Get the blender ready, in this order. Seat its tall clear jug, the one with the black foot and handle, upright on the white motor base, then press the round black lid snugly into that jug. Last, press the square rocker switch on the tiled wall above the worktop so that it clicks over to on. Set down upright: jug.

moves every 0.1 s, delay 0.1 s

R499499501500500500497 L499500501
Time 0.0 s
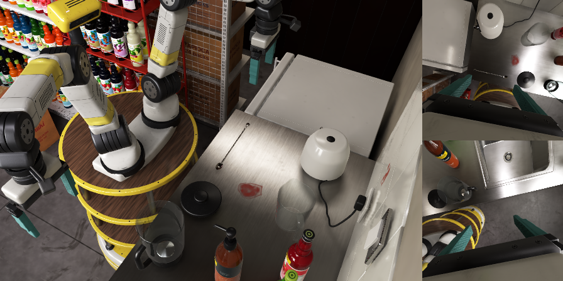C549 R407687361500600500452500412110e403647444 L536687489500600500452500412110e469645540

R500501501500498500500
R503504501500496499490
R507508501499492498500 L500499502
R510512499499488498482
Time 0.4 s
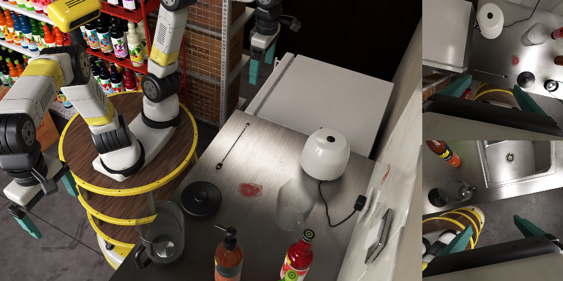C549 R408689360501600500456501410108e403647444 L536687489500600500452500412110e469645540

R512516499499485498500
R514518499499483497492
R514518499499482497500
R514518499499483497491
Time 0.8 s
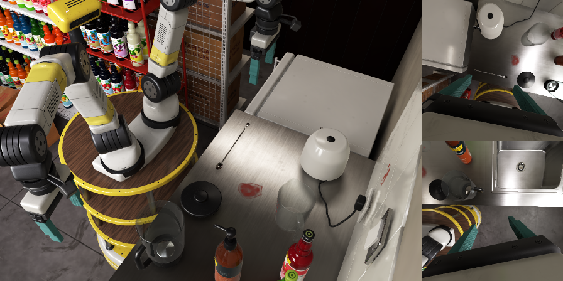C549 R414696359505600500478501402084e403646445 L537687489500600500452500412110e469645540

R515518499499483496500
R515517499499482496492
R514518499500482497500
R514518499500483497492
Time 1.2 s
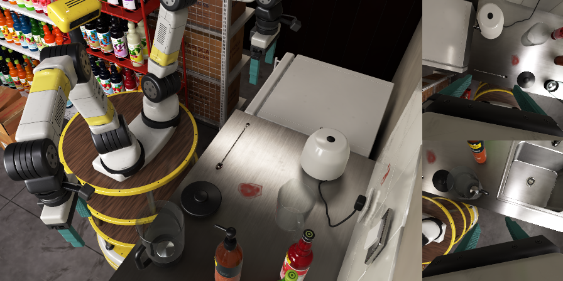C549 R421704358510600500505500400067e403646445 L536687489500600500452500412110e469645540

R514518499500483497500
R514518499500483497496
R514518500501483497500
R514518500501482497500
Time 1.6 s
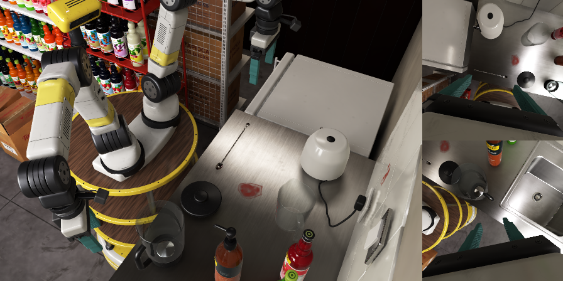C549 R427713357513599504530500405055e405647442 L537687489500600500452500412110e469645540

R514518500501482497500
R514518500501483497500
R514518499502483497500
R513518499502483497500
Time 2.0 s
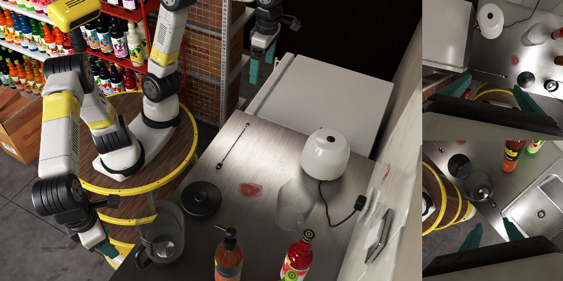C549 R434721357515598510555500416055e407649437 L536687489500600500452500412110e469645540

R513518500502483497500
R513517500501483497500
R513516500501483498500
R512515500502485499500
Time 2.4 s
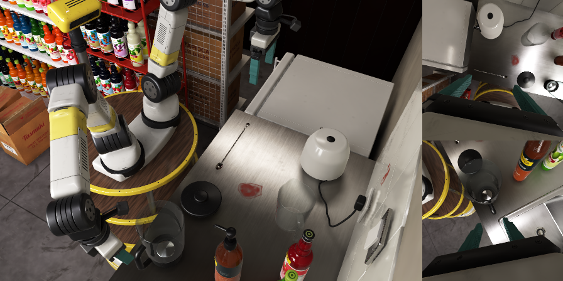C549 R440729356516597517575500433055e409652430 L536687489500600500452500412110e469645540

R508511501502489499500
R505507501501493499500
hold
hold
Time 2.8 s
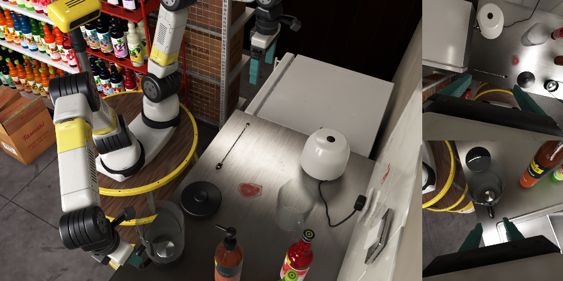C549 R443734356514597522584500445055e412654425 L536687489500600500452500412110e469645540

hold
hold
hold
R499499503
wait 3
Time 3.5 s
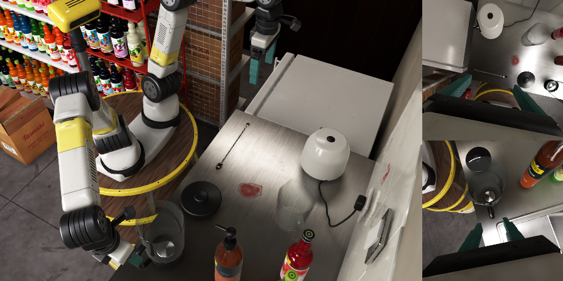C549 R443734356514597522584500445055e411654426 L536687489500600500452500412110e469645540

R500504503
R501511505
R502520507
R503529509
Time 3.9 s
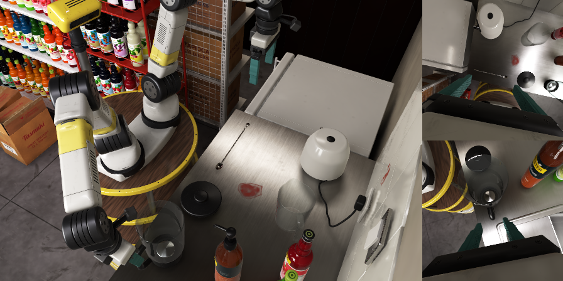C549 R444737357514597522584500445055e411654426 L536687489500600500452500412110e469645540

R504536511
R505539511
R505537510
R504533509
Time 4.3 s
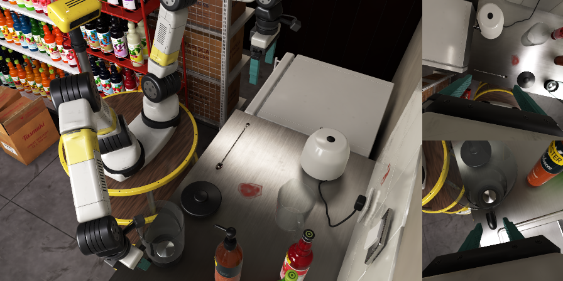C549 R446754361514597522584500445055e412654425 L536687489500600500452500412110e469645540

R503526507
R502519506
R501511504
R501505502
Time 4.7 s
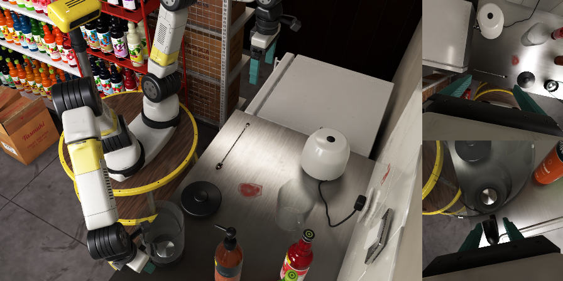C549 R447764364514597522584500445055e413656422 L536687489500600500452500412110e469645540

hold
R500500502
R499499502500499500460
R499499501500499500460
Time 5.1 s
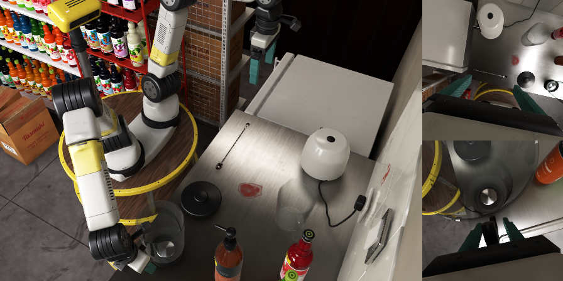C549 R448765364514597522584500445055e414656422 L536687489500600500452500412110e469645540

R499499501500500500460
hold
R500499501500500500463
hold
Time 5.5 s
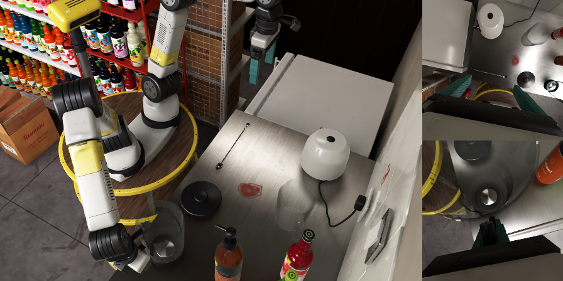C549 R447765364514597522584500446018e414656422 L536687489500600500452500412110e469645540

R499499501500500500500
hold
hold
hold
hold
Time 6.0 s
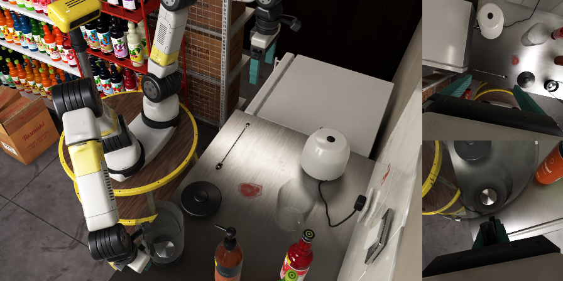C549 R447765364514597522584500445018e414656422 L536687489500600500452500412110e469645540

hold
R499494502
R500489502
R500479502
R501470501
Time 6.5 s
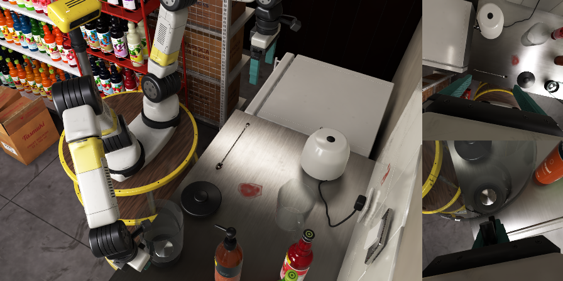C549 R447763364513597521584500446018e413655423 L536687489500600500452500412110e469645540

R500462501
R500460501
R500466502
R500474502
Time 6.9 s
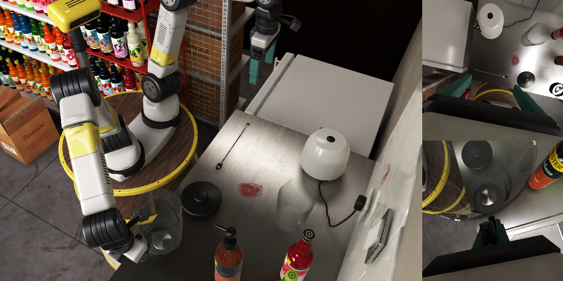C549 R447748364513597521584500446018e412653428 L536687489500600500452500412110e469645540

R500483502
R500490501
R500495501
hold
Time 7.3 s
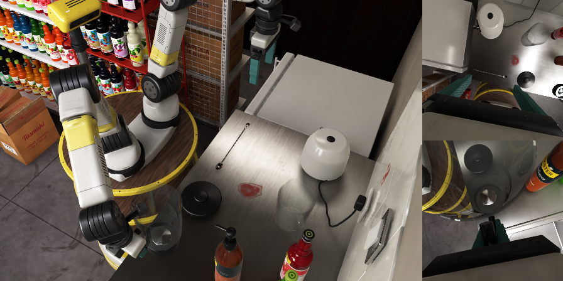C549 R447743364513597521584500446018e411652430 L536687489500600500452500412110e469645540

R499497502502500498500
hold
hold
R506492507502502499500 L500505505499500498500
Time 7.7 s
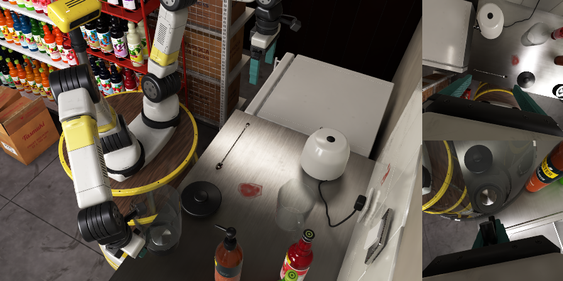C549 R447743364514597521584500446018e411652430 L536687489500600500452500412110e469645540

R513487513503503498500 L502512509497499495500
R521480521502505498500 L505520516495498491500
R528475526502507499500 L508527521493497487500
R533471530502508499500 L509533525492497484500
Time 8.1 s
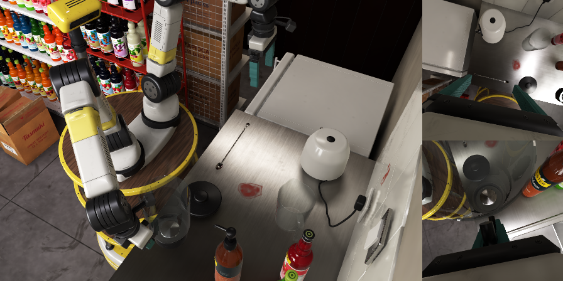C549 R454738370516597520580500440018e411650434 L538694493510599495454500411110e463644546

R534471531502508499500 L509534525492497484500
R535471532502508498500 L508531523493497485500
R536473532502508498500 L507526520494497487500
R537476533502508498500 L504517513495498491500
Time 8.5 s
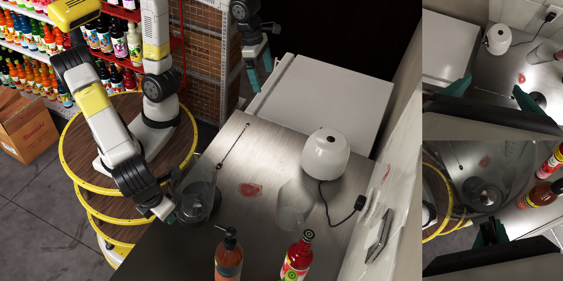C549 R469726383518597519572500430018e410647442 L542708503532594485458500409110e447644559

R538480534502508498500 L502509507497499495500
R539485534502508498500
R540490534502508498500 L500500502500500499500
R541494535502508498500
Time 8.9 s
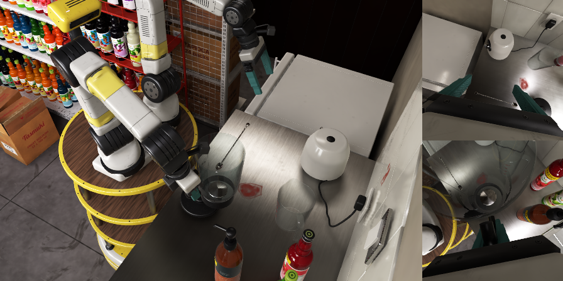C549 R487720397520597516562500422018e410646447 L544712506538591483460500409110e441645562

R541496535502508498500
R541496535502508498500
R541496535502508498500
R540497535502508498500
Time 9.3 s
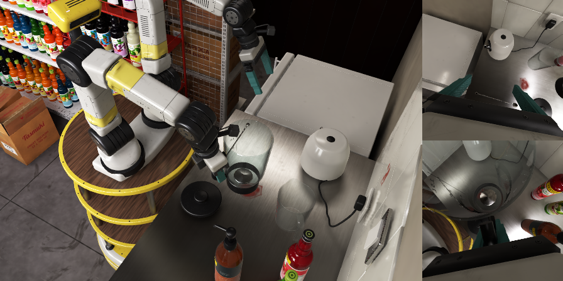C549 R505719412522597514551501414018e414646448 L544712506539591483459500409110e441645562

R540497535502508497500
R540497535502508497500
R541497535501508497500
R541497534501508498500
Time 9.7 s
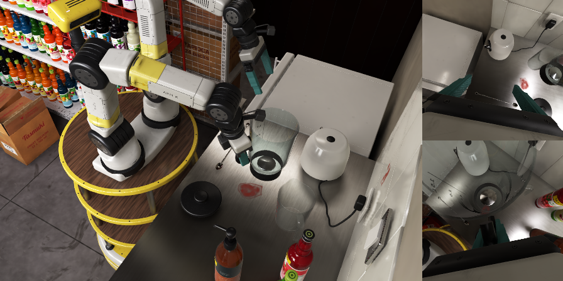C549 R523719427524596511540501408018e421647447 L544712506539591483459500409110e441645562

R541496534502508498500
R540497534502507497500
R540497534501507497500
R540496534501508497500
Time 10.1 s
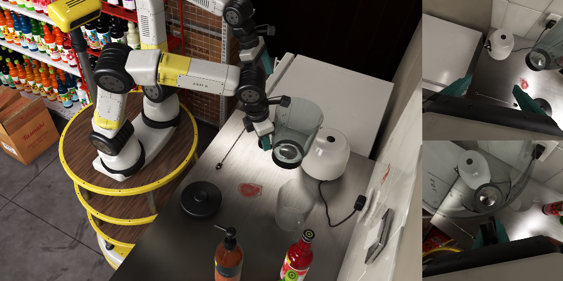C549 R541719441525596508528501404018e434650446 L544712506539591483459500409110e441645562

R541496534501508497500
R541497534501507497500
R541497534501507497500
R540498533501508497500
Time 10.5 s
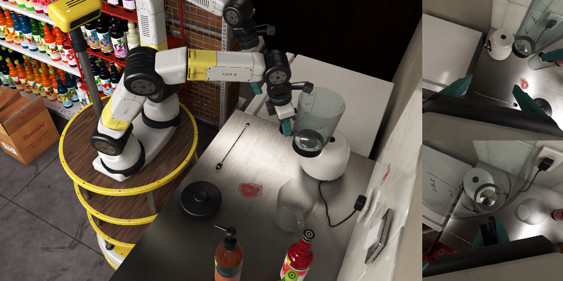C549 R559719456526596505516501401018e451655449 L544712506539591483459500409110e441645563

R540499533501507497500 L498499500
R537503530501507497500
R533507526501506497500
R522507518500504497500
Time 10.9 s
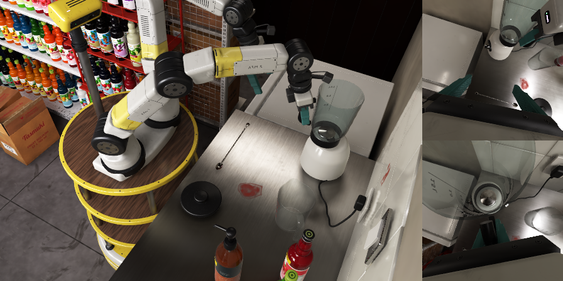C549 R576721470527596503504502400018e469665458 L544712506539591483459500409110e441645563

R511505509500502497500
R504500503
hold
hold
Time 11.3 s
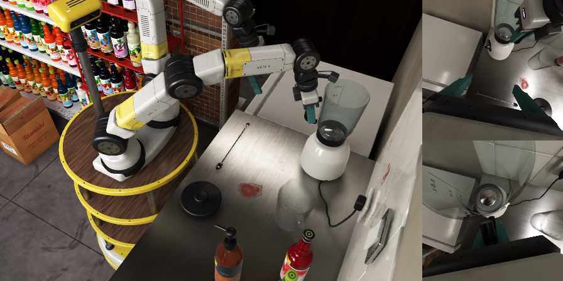C549 R581724474527596502501502400018e476670462 L544712506539591483459500409110e441645563

R499496499499501497500
hold
hold
hold
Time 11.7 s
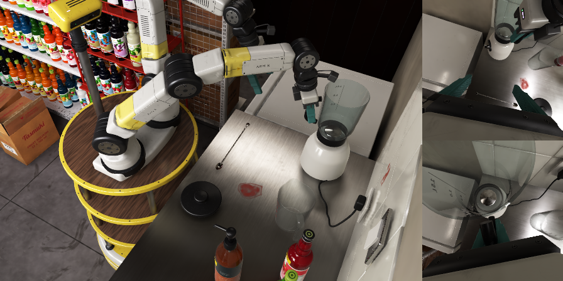C549 R581724474528596501500501400018e475669462 L544712506539591483459500409110e441645563

hold
hold
R499496498 L497499499
hold
R499496498
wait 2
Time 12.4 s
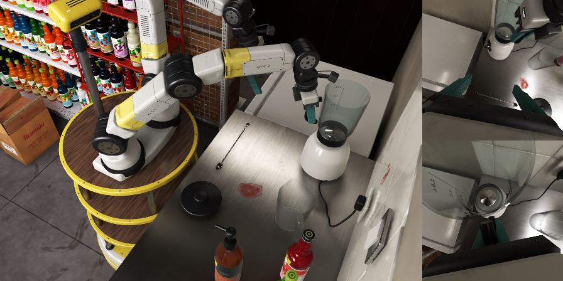C549 R581724473528596501500501400018e475669462 L543712506539591483459500409110e441645563

R499498500499500498500
R500500500
R500502500
R500503499500500497500
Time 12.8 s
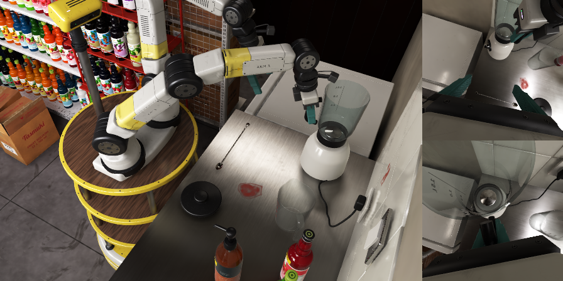C549 R582725474528596500500500400018e476670462 L543712506539591483459500409110e441645563

R499503499
R499503500
R499501500
hold
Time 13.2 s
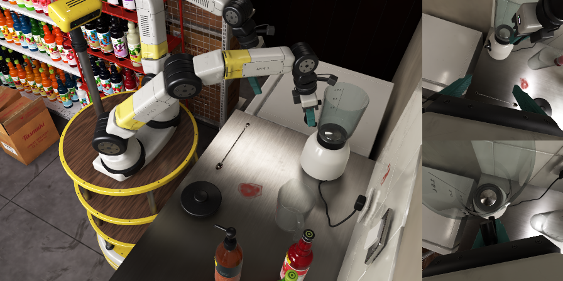C549 R582728474529596500500500400018e475669462 L543712506539591483459500409110e441645563

hold
R499499499
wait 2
R498497500500500498500
hold
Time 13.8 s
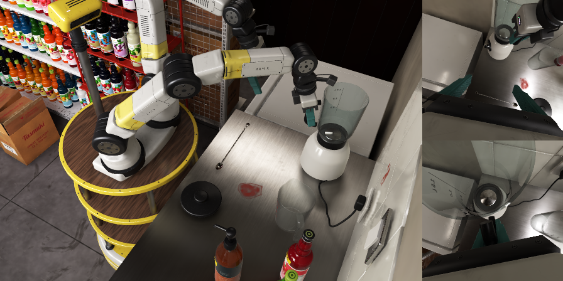C549 R582728473529596500500500400018e475669462 L543712506539591483459500409110e441645563

hold
hold
R498497500
hold
hold
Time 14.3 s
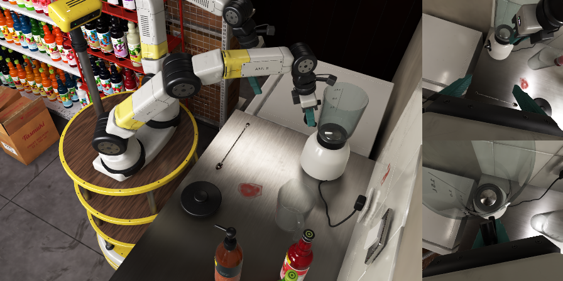C549 R581728474529596500500500400018e474668462 L544712506539591483459500409110e441645563

hold
hold
R499499499500500500537
hold
hold
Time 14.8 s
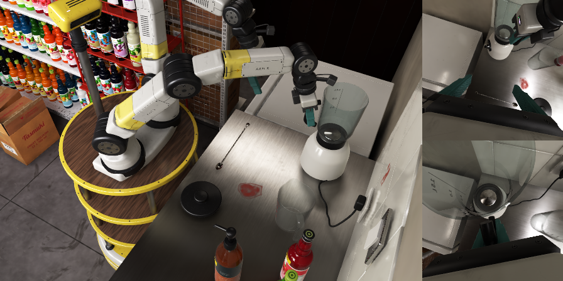C549 R581728473528596500500500400018e475669462 L543712506539591483459500409110e441645563

hold
hold
hold
hold
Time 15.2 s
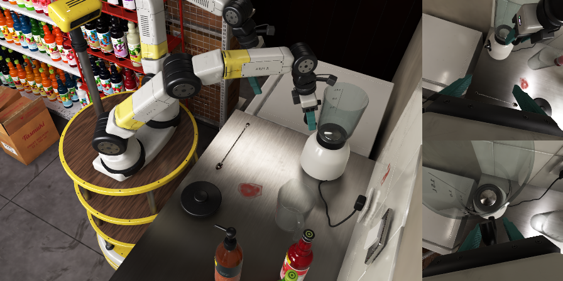C549 R582728473529596500500500400055e474669462 L543712506539591483459500409110e441645563

hold
R495498500 L496501497
R488496500500500501500 L492504491
R477490499 L485510483500499499494
R465483496 L478517475500498498500
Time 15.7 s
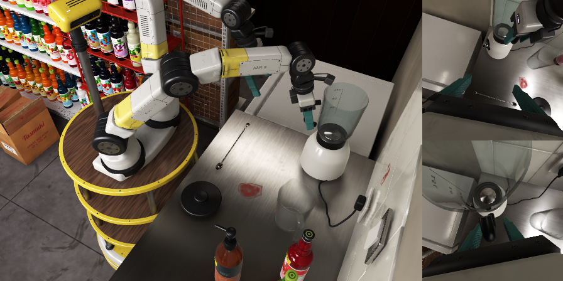C549 R578727473528596500500500400055e473667461 L542714504539591483460500408110e441645563

R457477489500501499500 L473521468499498498488
R457475480500504499500 L471523464499498499500
R461475471500507499500 L470524463499498499495
R465475466500508499500 L470525463499498498500
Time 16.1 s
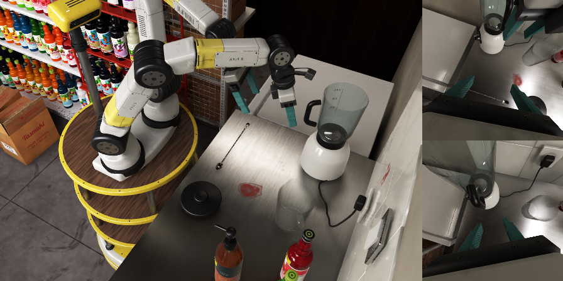C549 R561717467530596499496500400055e456656458 L530723490541590484463500407093e440645561

R466475463500509498500 L470525464499498498495
R467475462499509498500 L470525464499498499500
R468475461499509498500 L470524463499498499494
R468475461500509498500 L470524463499498498500
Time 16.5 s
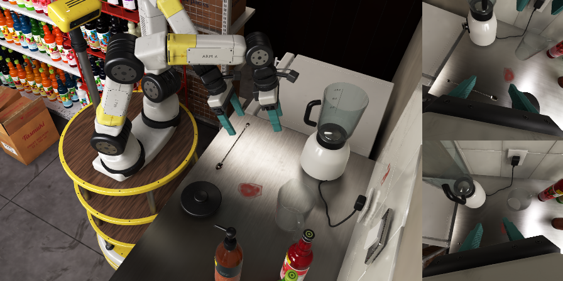C549 R547707451532594494483500401055e439649455 L518734474544588484466500406082e444644556

R467476462500509498500 L470525464499498498500
R467476463499509499500 L470525464498498499500
R468475462499509499500 L470525464498498499500
R468475462499509498500 L471524464499498499500
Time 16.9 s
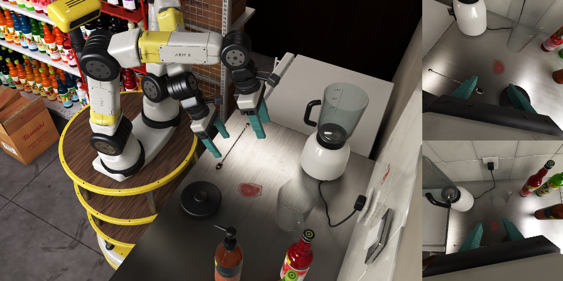C549 R533696434534593489470500405055e425646454 L505746457547587485469500405082e455643545

R468475462499509498500 L471524464499498498500
R468475463499509498500 L470525464499498498500
R468475463499509498500 L471524466499498499500
R467475463499509499500 L474521469499498499500
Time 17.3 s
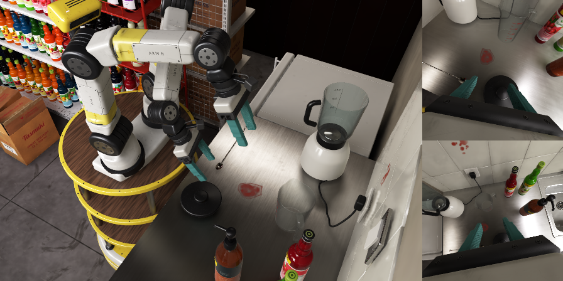C549 R520685417536592484457501410055e415644454 L493757441550586486472501404082e469647525

R468477464498508499500 L480517476499498499500
R471478467498508498500 L487510486
R477482474499507499500 L494504494
R486488485499504500500 L498501499
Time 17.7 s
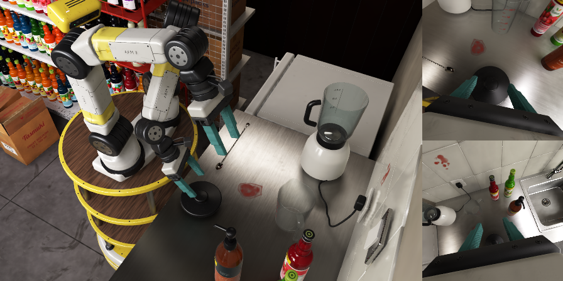C549 R507676401536591478446501416055e409644454 L485763432551585487474500403082e473652508

R494495493499502500500
R497498499
hold
hold
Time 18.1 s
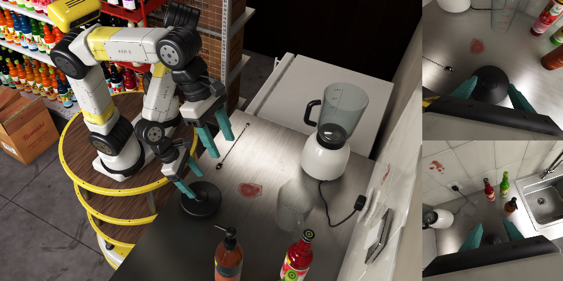C549 R504674398535591476444500417055e409644454 L485763432551585486474500403082e473652507

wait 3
R500500504 L500499503
R500500505 L501499503
hold
L500500502
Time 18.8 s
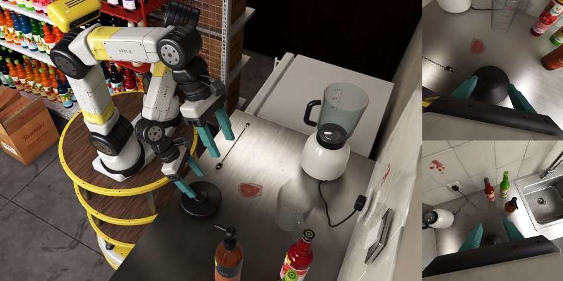C549 R504674399535591476444500417055e408644454 L485763432551585486474500403082e473652508

hold
hold
L501505501
L503512500
L505521499
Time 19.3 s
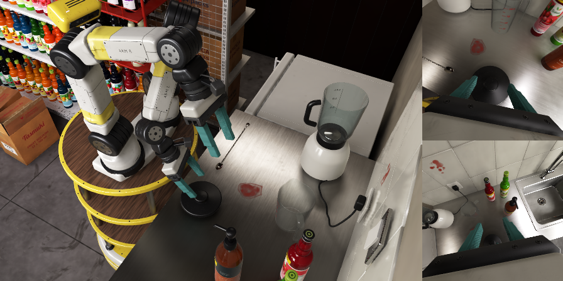C549 R504674399535591476444500417055e408644454 L486764432551585486474500403082e473652507

L507526499
L507526500
L505521500
L503513500
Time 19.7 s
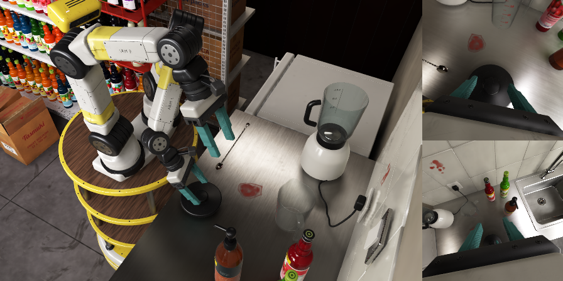C549 R504674399535591476444500417055e408644454 L489774432551585487474500403082e476656500

L501507501
hold
L500500501
hold
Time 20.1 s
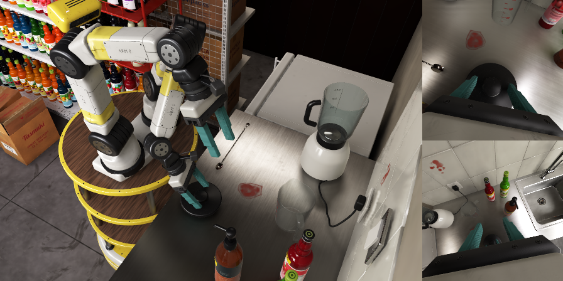C549 R504674399535591476444500417055e408644454 L490779431551585486474500403082e477658498

L500499501500500500460
L500499501500500500460
L499499501500500500460
L499500502499500500460
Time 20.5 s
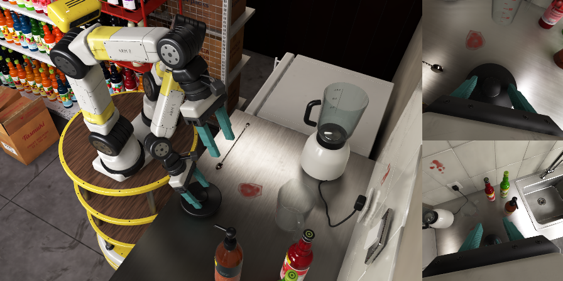C549 R504674399535591476444500417055e408644454 L490779431551585487474500403077e477658498

L499500502499500500460
L500500502500500500490
L500500501500500500490
L500500501500500500490
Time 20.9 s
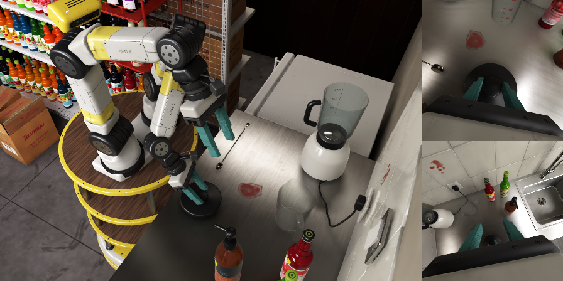C549 R504674399535591476444500417055e408644454 L490778431551585486474500403051e477657498

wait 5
L500495501
L500490501
L499481501
L499472501
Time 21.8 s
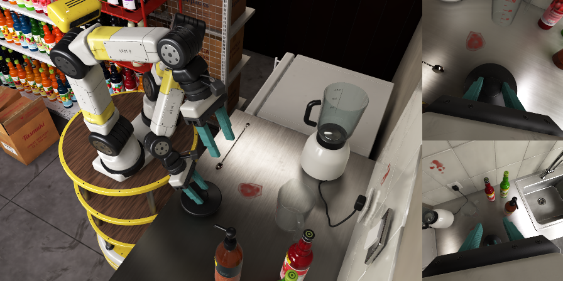C549 R504674399535591476444500417055e408644454 L490777431551585487474500403051e477657499

L499466501
L500464501
L500468501
L500475501
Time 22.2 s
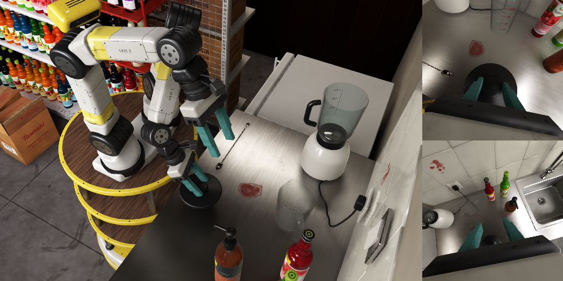C549 R504674399535591476444500417055e408644454 L490763431551585486474500403051e473652508

L500485501
L499492501
hold
hold
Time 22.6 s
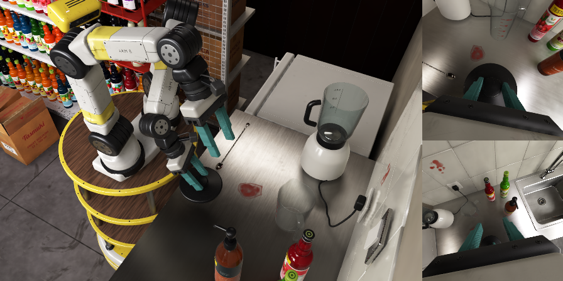C549 R504674399535591476444500417055e408644454 L490756431551585487474500403051e472650512

hold
L505493503
L512486505
L520476509
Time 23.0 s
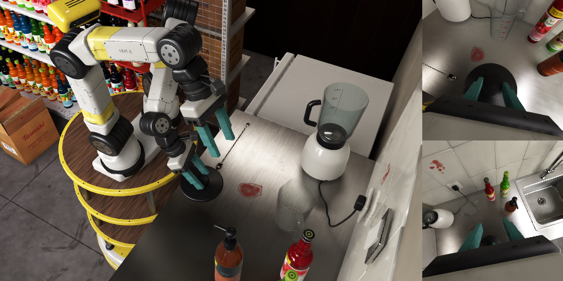C549 R504674399535591476444500417055e408644454 L491754432551585486474500403051e471650513

L527468512500501500500
L531463513
L533461514500501499500
L534461514500501499500
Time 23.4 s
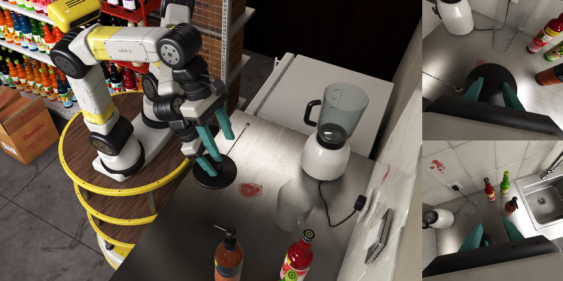C549 R504674399535591476444500417055e408644454 L503741436550585486473500404051e469647525

L534461514500501500500
L534460513500501500500
L534460513
L534461513500501499500
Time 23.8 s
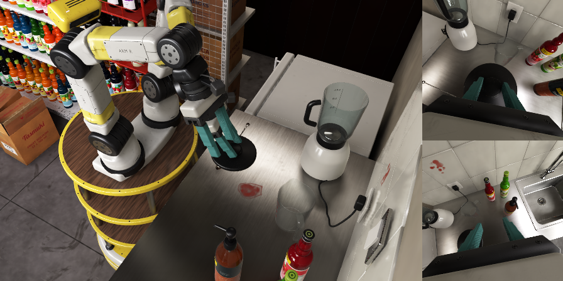C549 R504674399535591476444500417055e408644454 L518723442550585485471500404051e465645535

L534461514500502499500
L534461514
L533460513500501500500
L534461514500501500500
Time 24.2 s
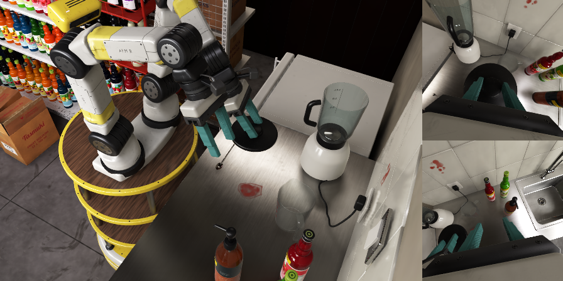C549 R504674399535591476444500417055e408644454 L533706447550585483469500405051e464644539

L534462514
L536465514500501499500
L539468515500502500500
L543473516
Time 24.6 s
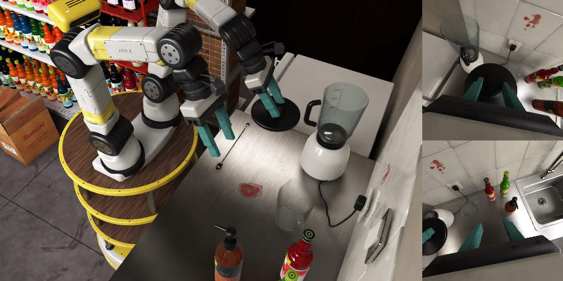C549 R504674399535591476444500417055e408644454 L549691453549585483467500406051e468645539

L545478518500501499500e526508495
L546485518500501499500
L548490519
L549494518499501500500
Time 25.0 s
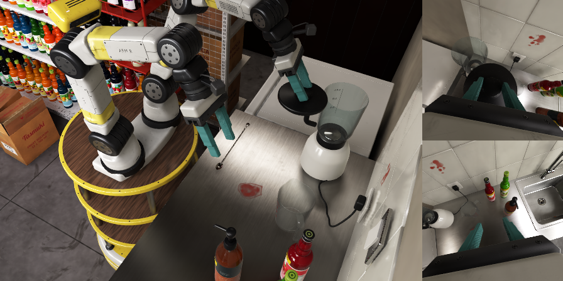C549 R504674399535591476444500417055e408644454 L569682460548586482465500406051e478648536

L549498519
L549500520500501499500
L547501519500502499500
L543507517
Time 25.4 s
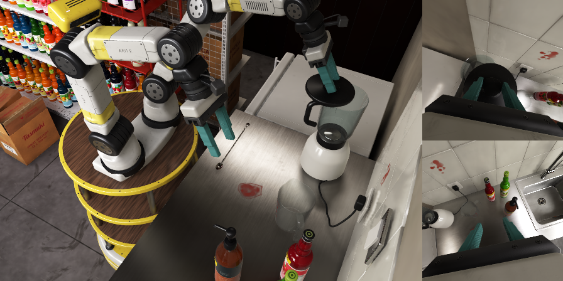C549 R504674399535591476444500417055e408644455 L591682468548586480463499407051e492654533

L537513514
L524513510500500499500
L511509505
L503503502
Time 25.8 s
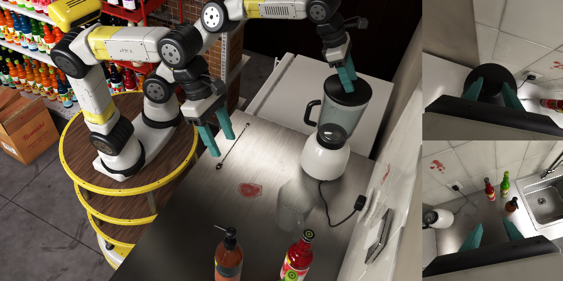C549 R505674399535591476444500417055e408644455 L606687473548585480462499408051e503661531

hold
hold
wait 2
L498499500
L497499500500501500500
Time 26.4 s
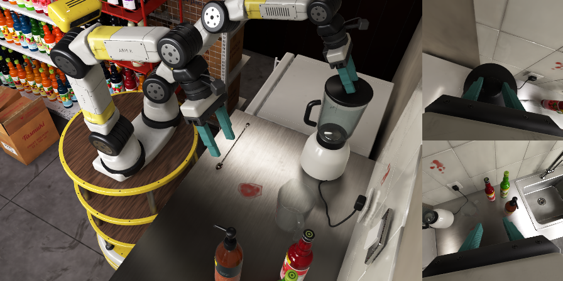C549 R504674399535591476444500417055e408644455 L606688474548585480462499408051e503662531

L497499500
hold
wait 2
L499501500
L499502500
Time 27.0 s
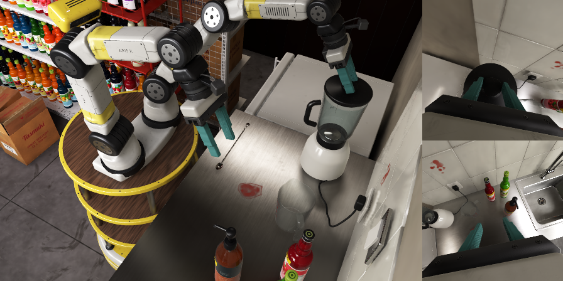C549 R504674399535591476444500417055e408644455 L606688473548585479461499408051e503662531

L499503501
L498503501
L498504501
L498504500
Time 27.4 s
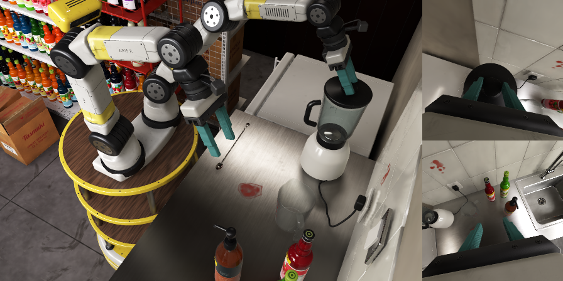C549 R504674399535591476444500417055e408644455 L606689473548585479461499408051e503661532

L499505500
L499505500
L499505501
L498507501
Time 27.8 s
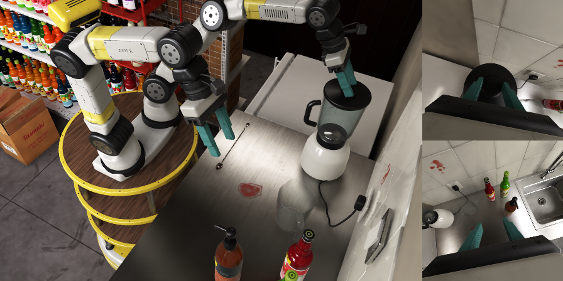C549 R504674399535591476444500417055e408644455 L606691473548585479461499408051e502661532

L498509501
L499511501
L499512501
L499513501
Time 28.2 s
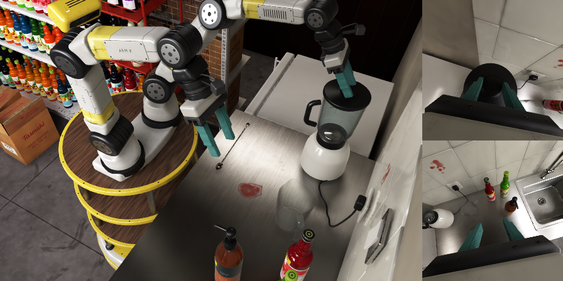C549 R504674399535591476444500417055e408644454 L606692473549585479461499408051e501660533

L499513501
L499515501
L499517501
L499519501
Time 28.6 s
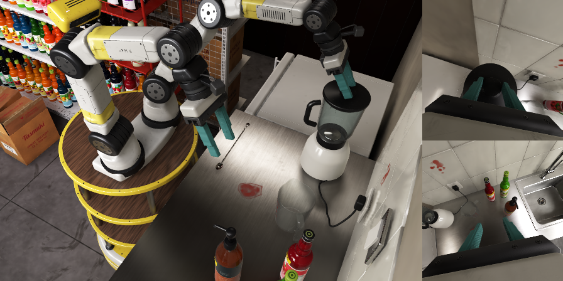C549 R504674399535591476444500417055e408644454 L606693473550584479461500408052e501659534

L499520501
L499521500
L499524500
L499526500
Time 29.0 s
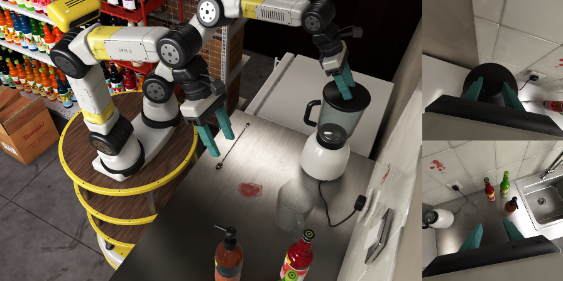C549 R504674399535591476444500417055e408644454 L606694473551583478461500408051e500659535

L500499501500500500500
hold
hold
L497499501
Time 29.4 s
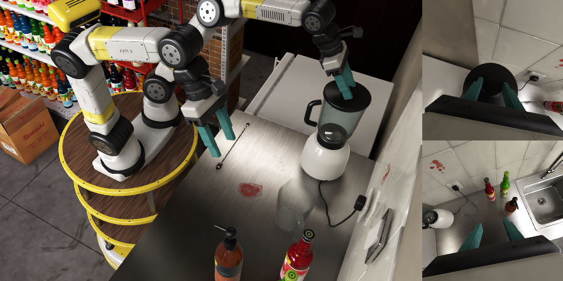C549 R505674399535591476444500417055e409644454 L606694473551583478461500408051e500659535

hold
hold
R504499494499500498500 L498500501500500501529
R511499486497499496494 L498499501
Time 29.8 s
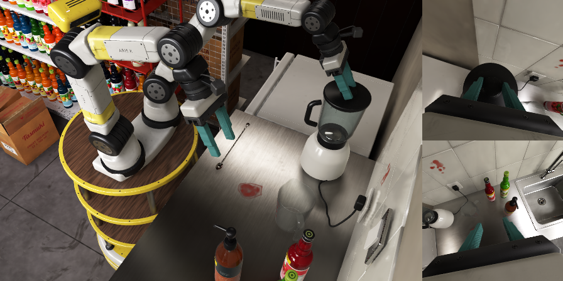C549 R504674399535591476444500417055e408644455 L606694473551583478461500408051e499659535

R520499475495499492500 L496494501
R527498466493499489481 L493488502500500500500
R531498460492499487500 L486478506
R534498457491498486488 L479474509
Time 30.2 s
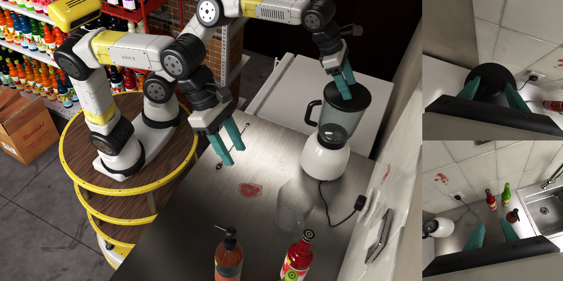C549 R513674389544585471445500416036e411645452 L605691473551583478461500408078e499658535

R535497456491498486500 L469479514
R535496457491499486488 L460488517
R536496458491499485500 L456494519
R538496459491498485489 L456497519
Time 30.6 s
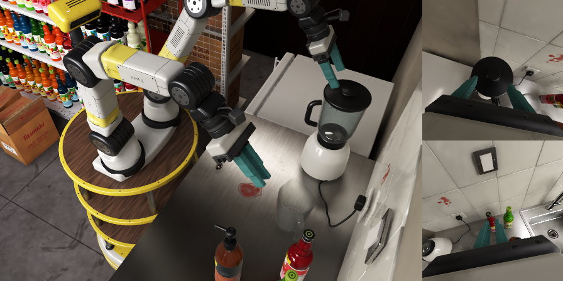C549 R529673370560571463447500415011e419646447 L592683479551583478461500408080e487651540

R539496460491498485500 L462499517
R541496463491499485500 L469499514
R542496465491499485500 L480499510
R543495468491498486500 L489499505
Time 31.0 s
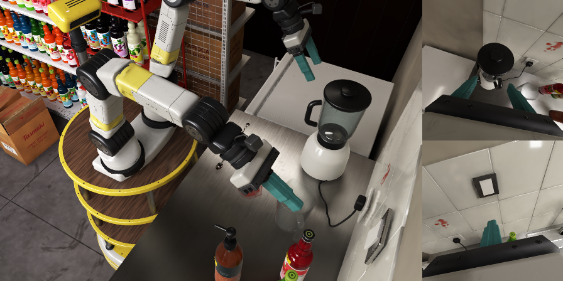C549 R546672353574551457450500414000e429650439 L576682486551583478461500408080e468645546

R539495473492499488500 L495500502
R533496478494499490500
R526497485
R519498490499500497500
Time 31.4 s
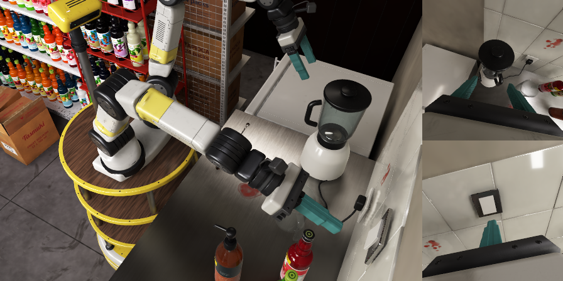C549 R563670341582534454452500413000e439658428 L574683487551583478461499408080e465645547

R512498495
R505499497
hold
R500499501 L499499501
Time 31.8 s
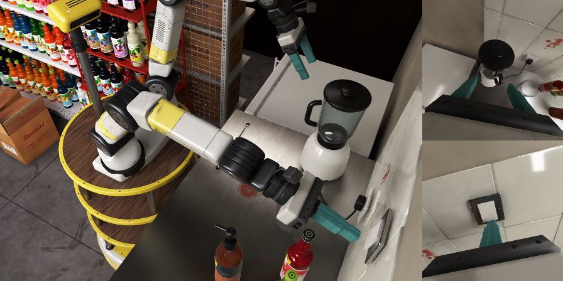C549 R569670337583531454452500413000e445663425 L574682487551583478461499408080e465645547

hold
R499499501
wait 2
R498499500
hold
R498499500
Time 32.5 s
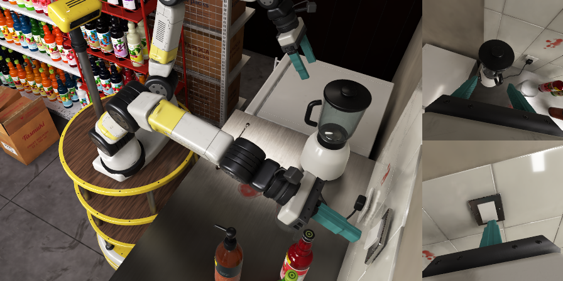C549 R569670337583531454452500413000e445663424 L574682487551583478461499408080e466645547

hold
hold
hold
R503500501
R508501500
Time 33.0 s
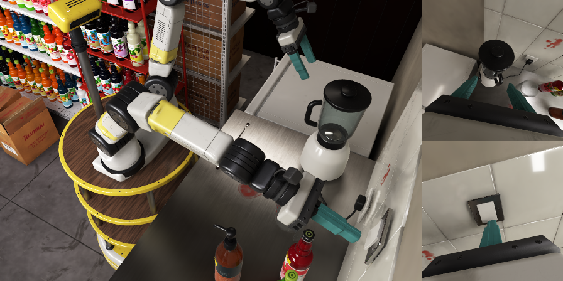C549 R569670337583531454452500413000e445663424 L574682487551583478461499408080e466645547

R510501499
R508500498
R505499497
R505499497
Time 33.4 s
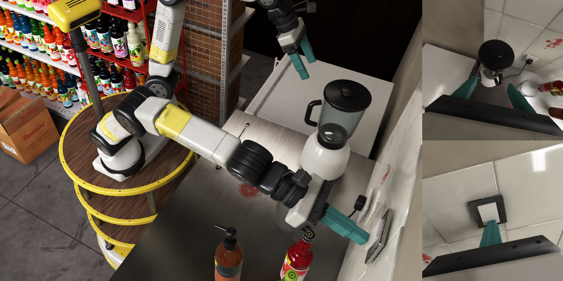C549 R573671336583531454452500412000e450666423 L574682487551583478461499408080e466645547

R504500498
R505500497
R503500498
R500500499
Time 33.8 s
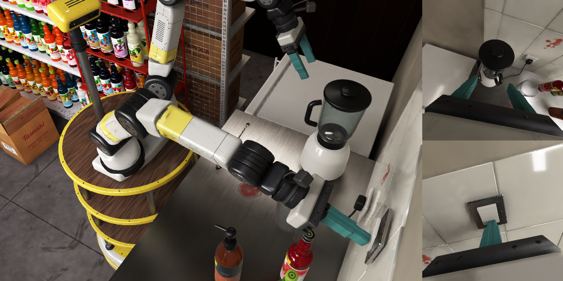C549 R574671335583532454452500412000e451668422 L573682487551583478461499408080e466645547

R492500504
R480500511500500500533
R467497518
R460497523499500500540
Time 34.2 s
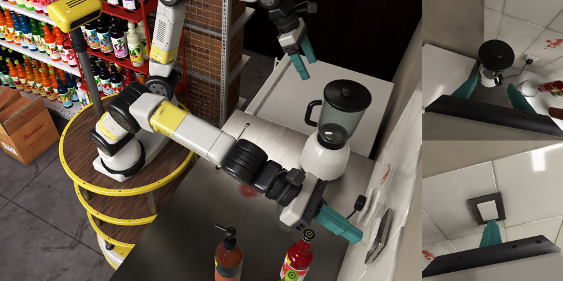C549 R569671338583531454452500412000e446663424 L574683487551583478461499408080e466645547

R459499523500500500540
R462500521500500500540
R472500515500500500540
R483500510
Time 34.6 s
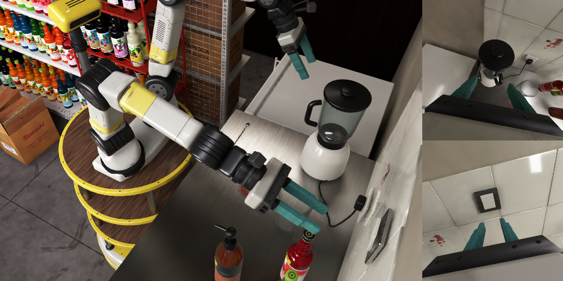C549 R552671347583530453451500413050e428653433 L574682487551583478461499408080e466645547

R493500505
hold
hold
hold
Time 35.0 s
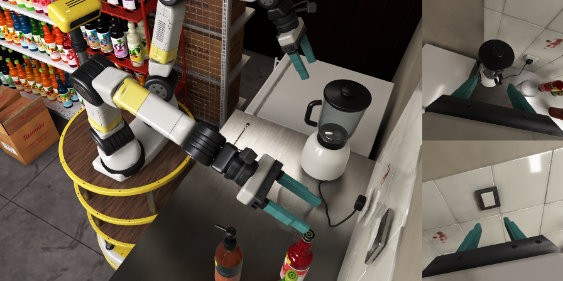C549 R550671349583530454451500413060e424651435 L574682487551583478461499408080e466645547

R498499501
hold
hold
hold
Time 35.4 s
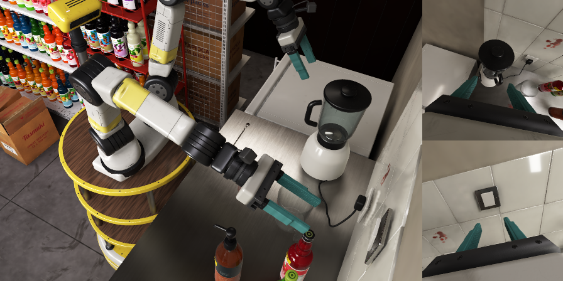C549 R549671349583531454451500413060e423651436 L574682487551583478461499408080e466645547

hold
hold
hold
hold
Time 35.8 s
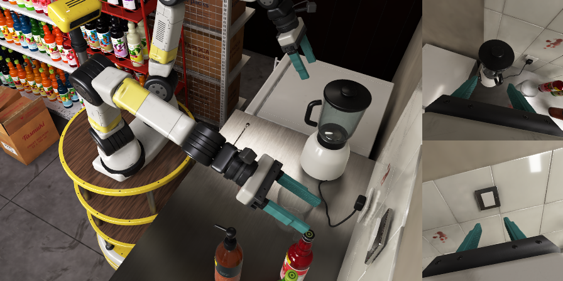C549 R549671349583531454451500413060e423651436 L574682487551583478461499408080e466645547

done
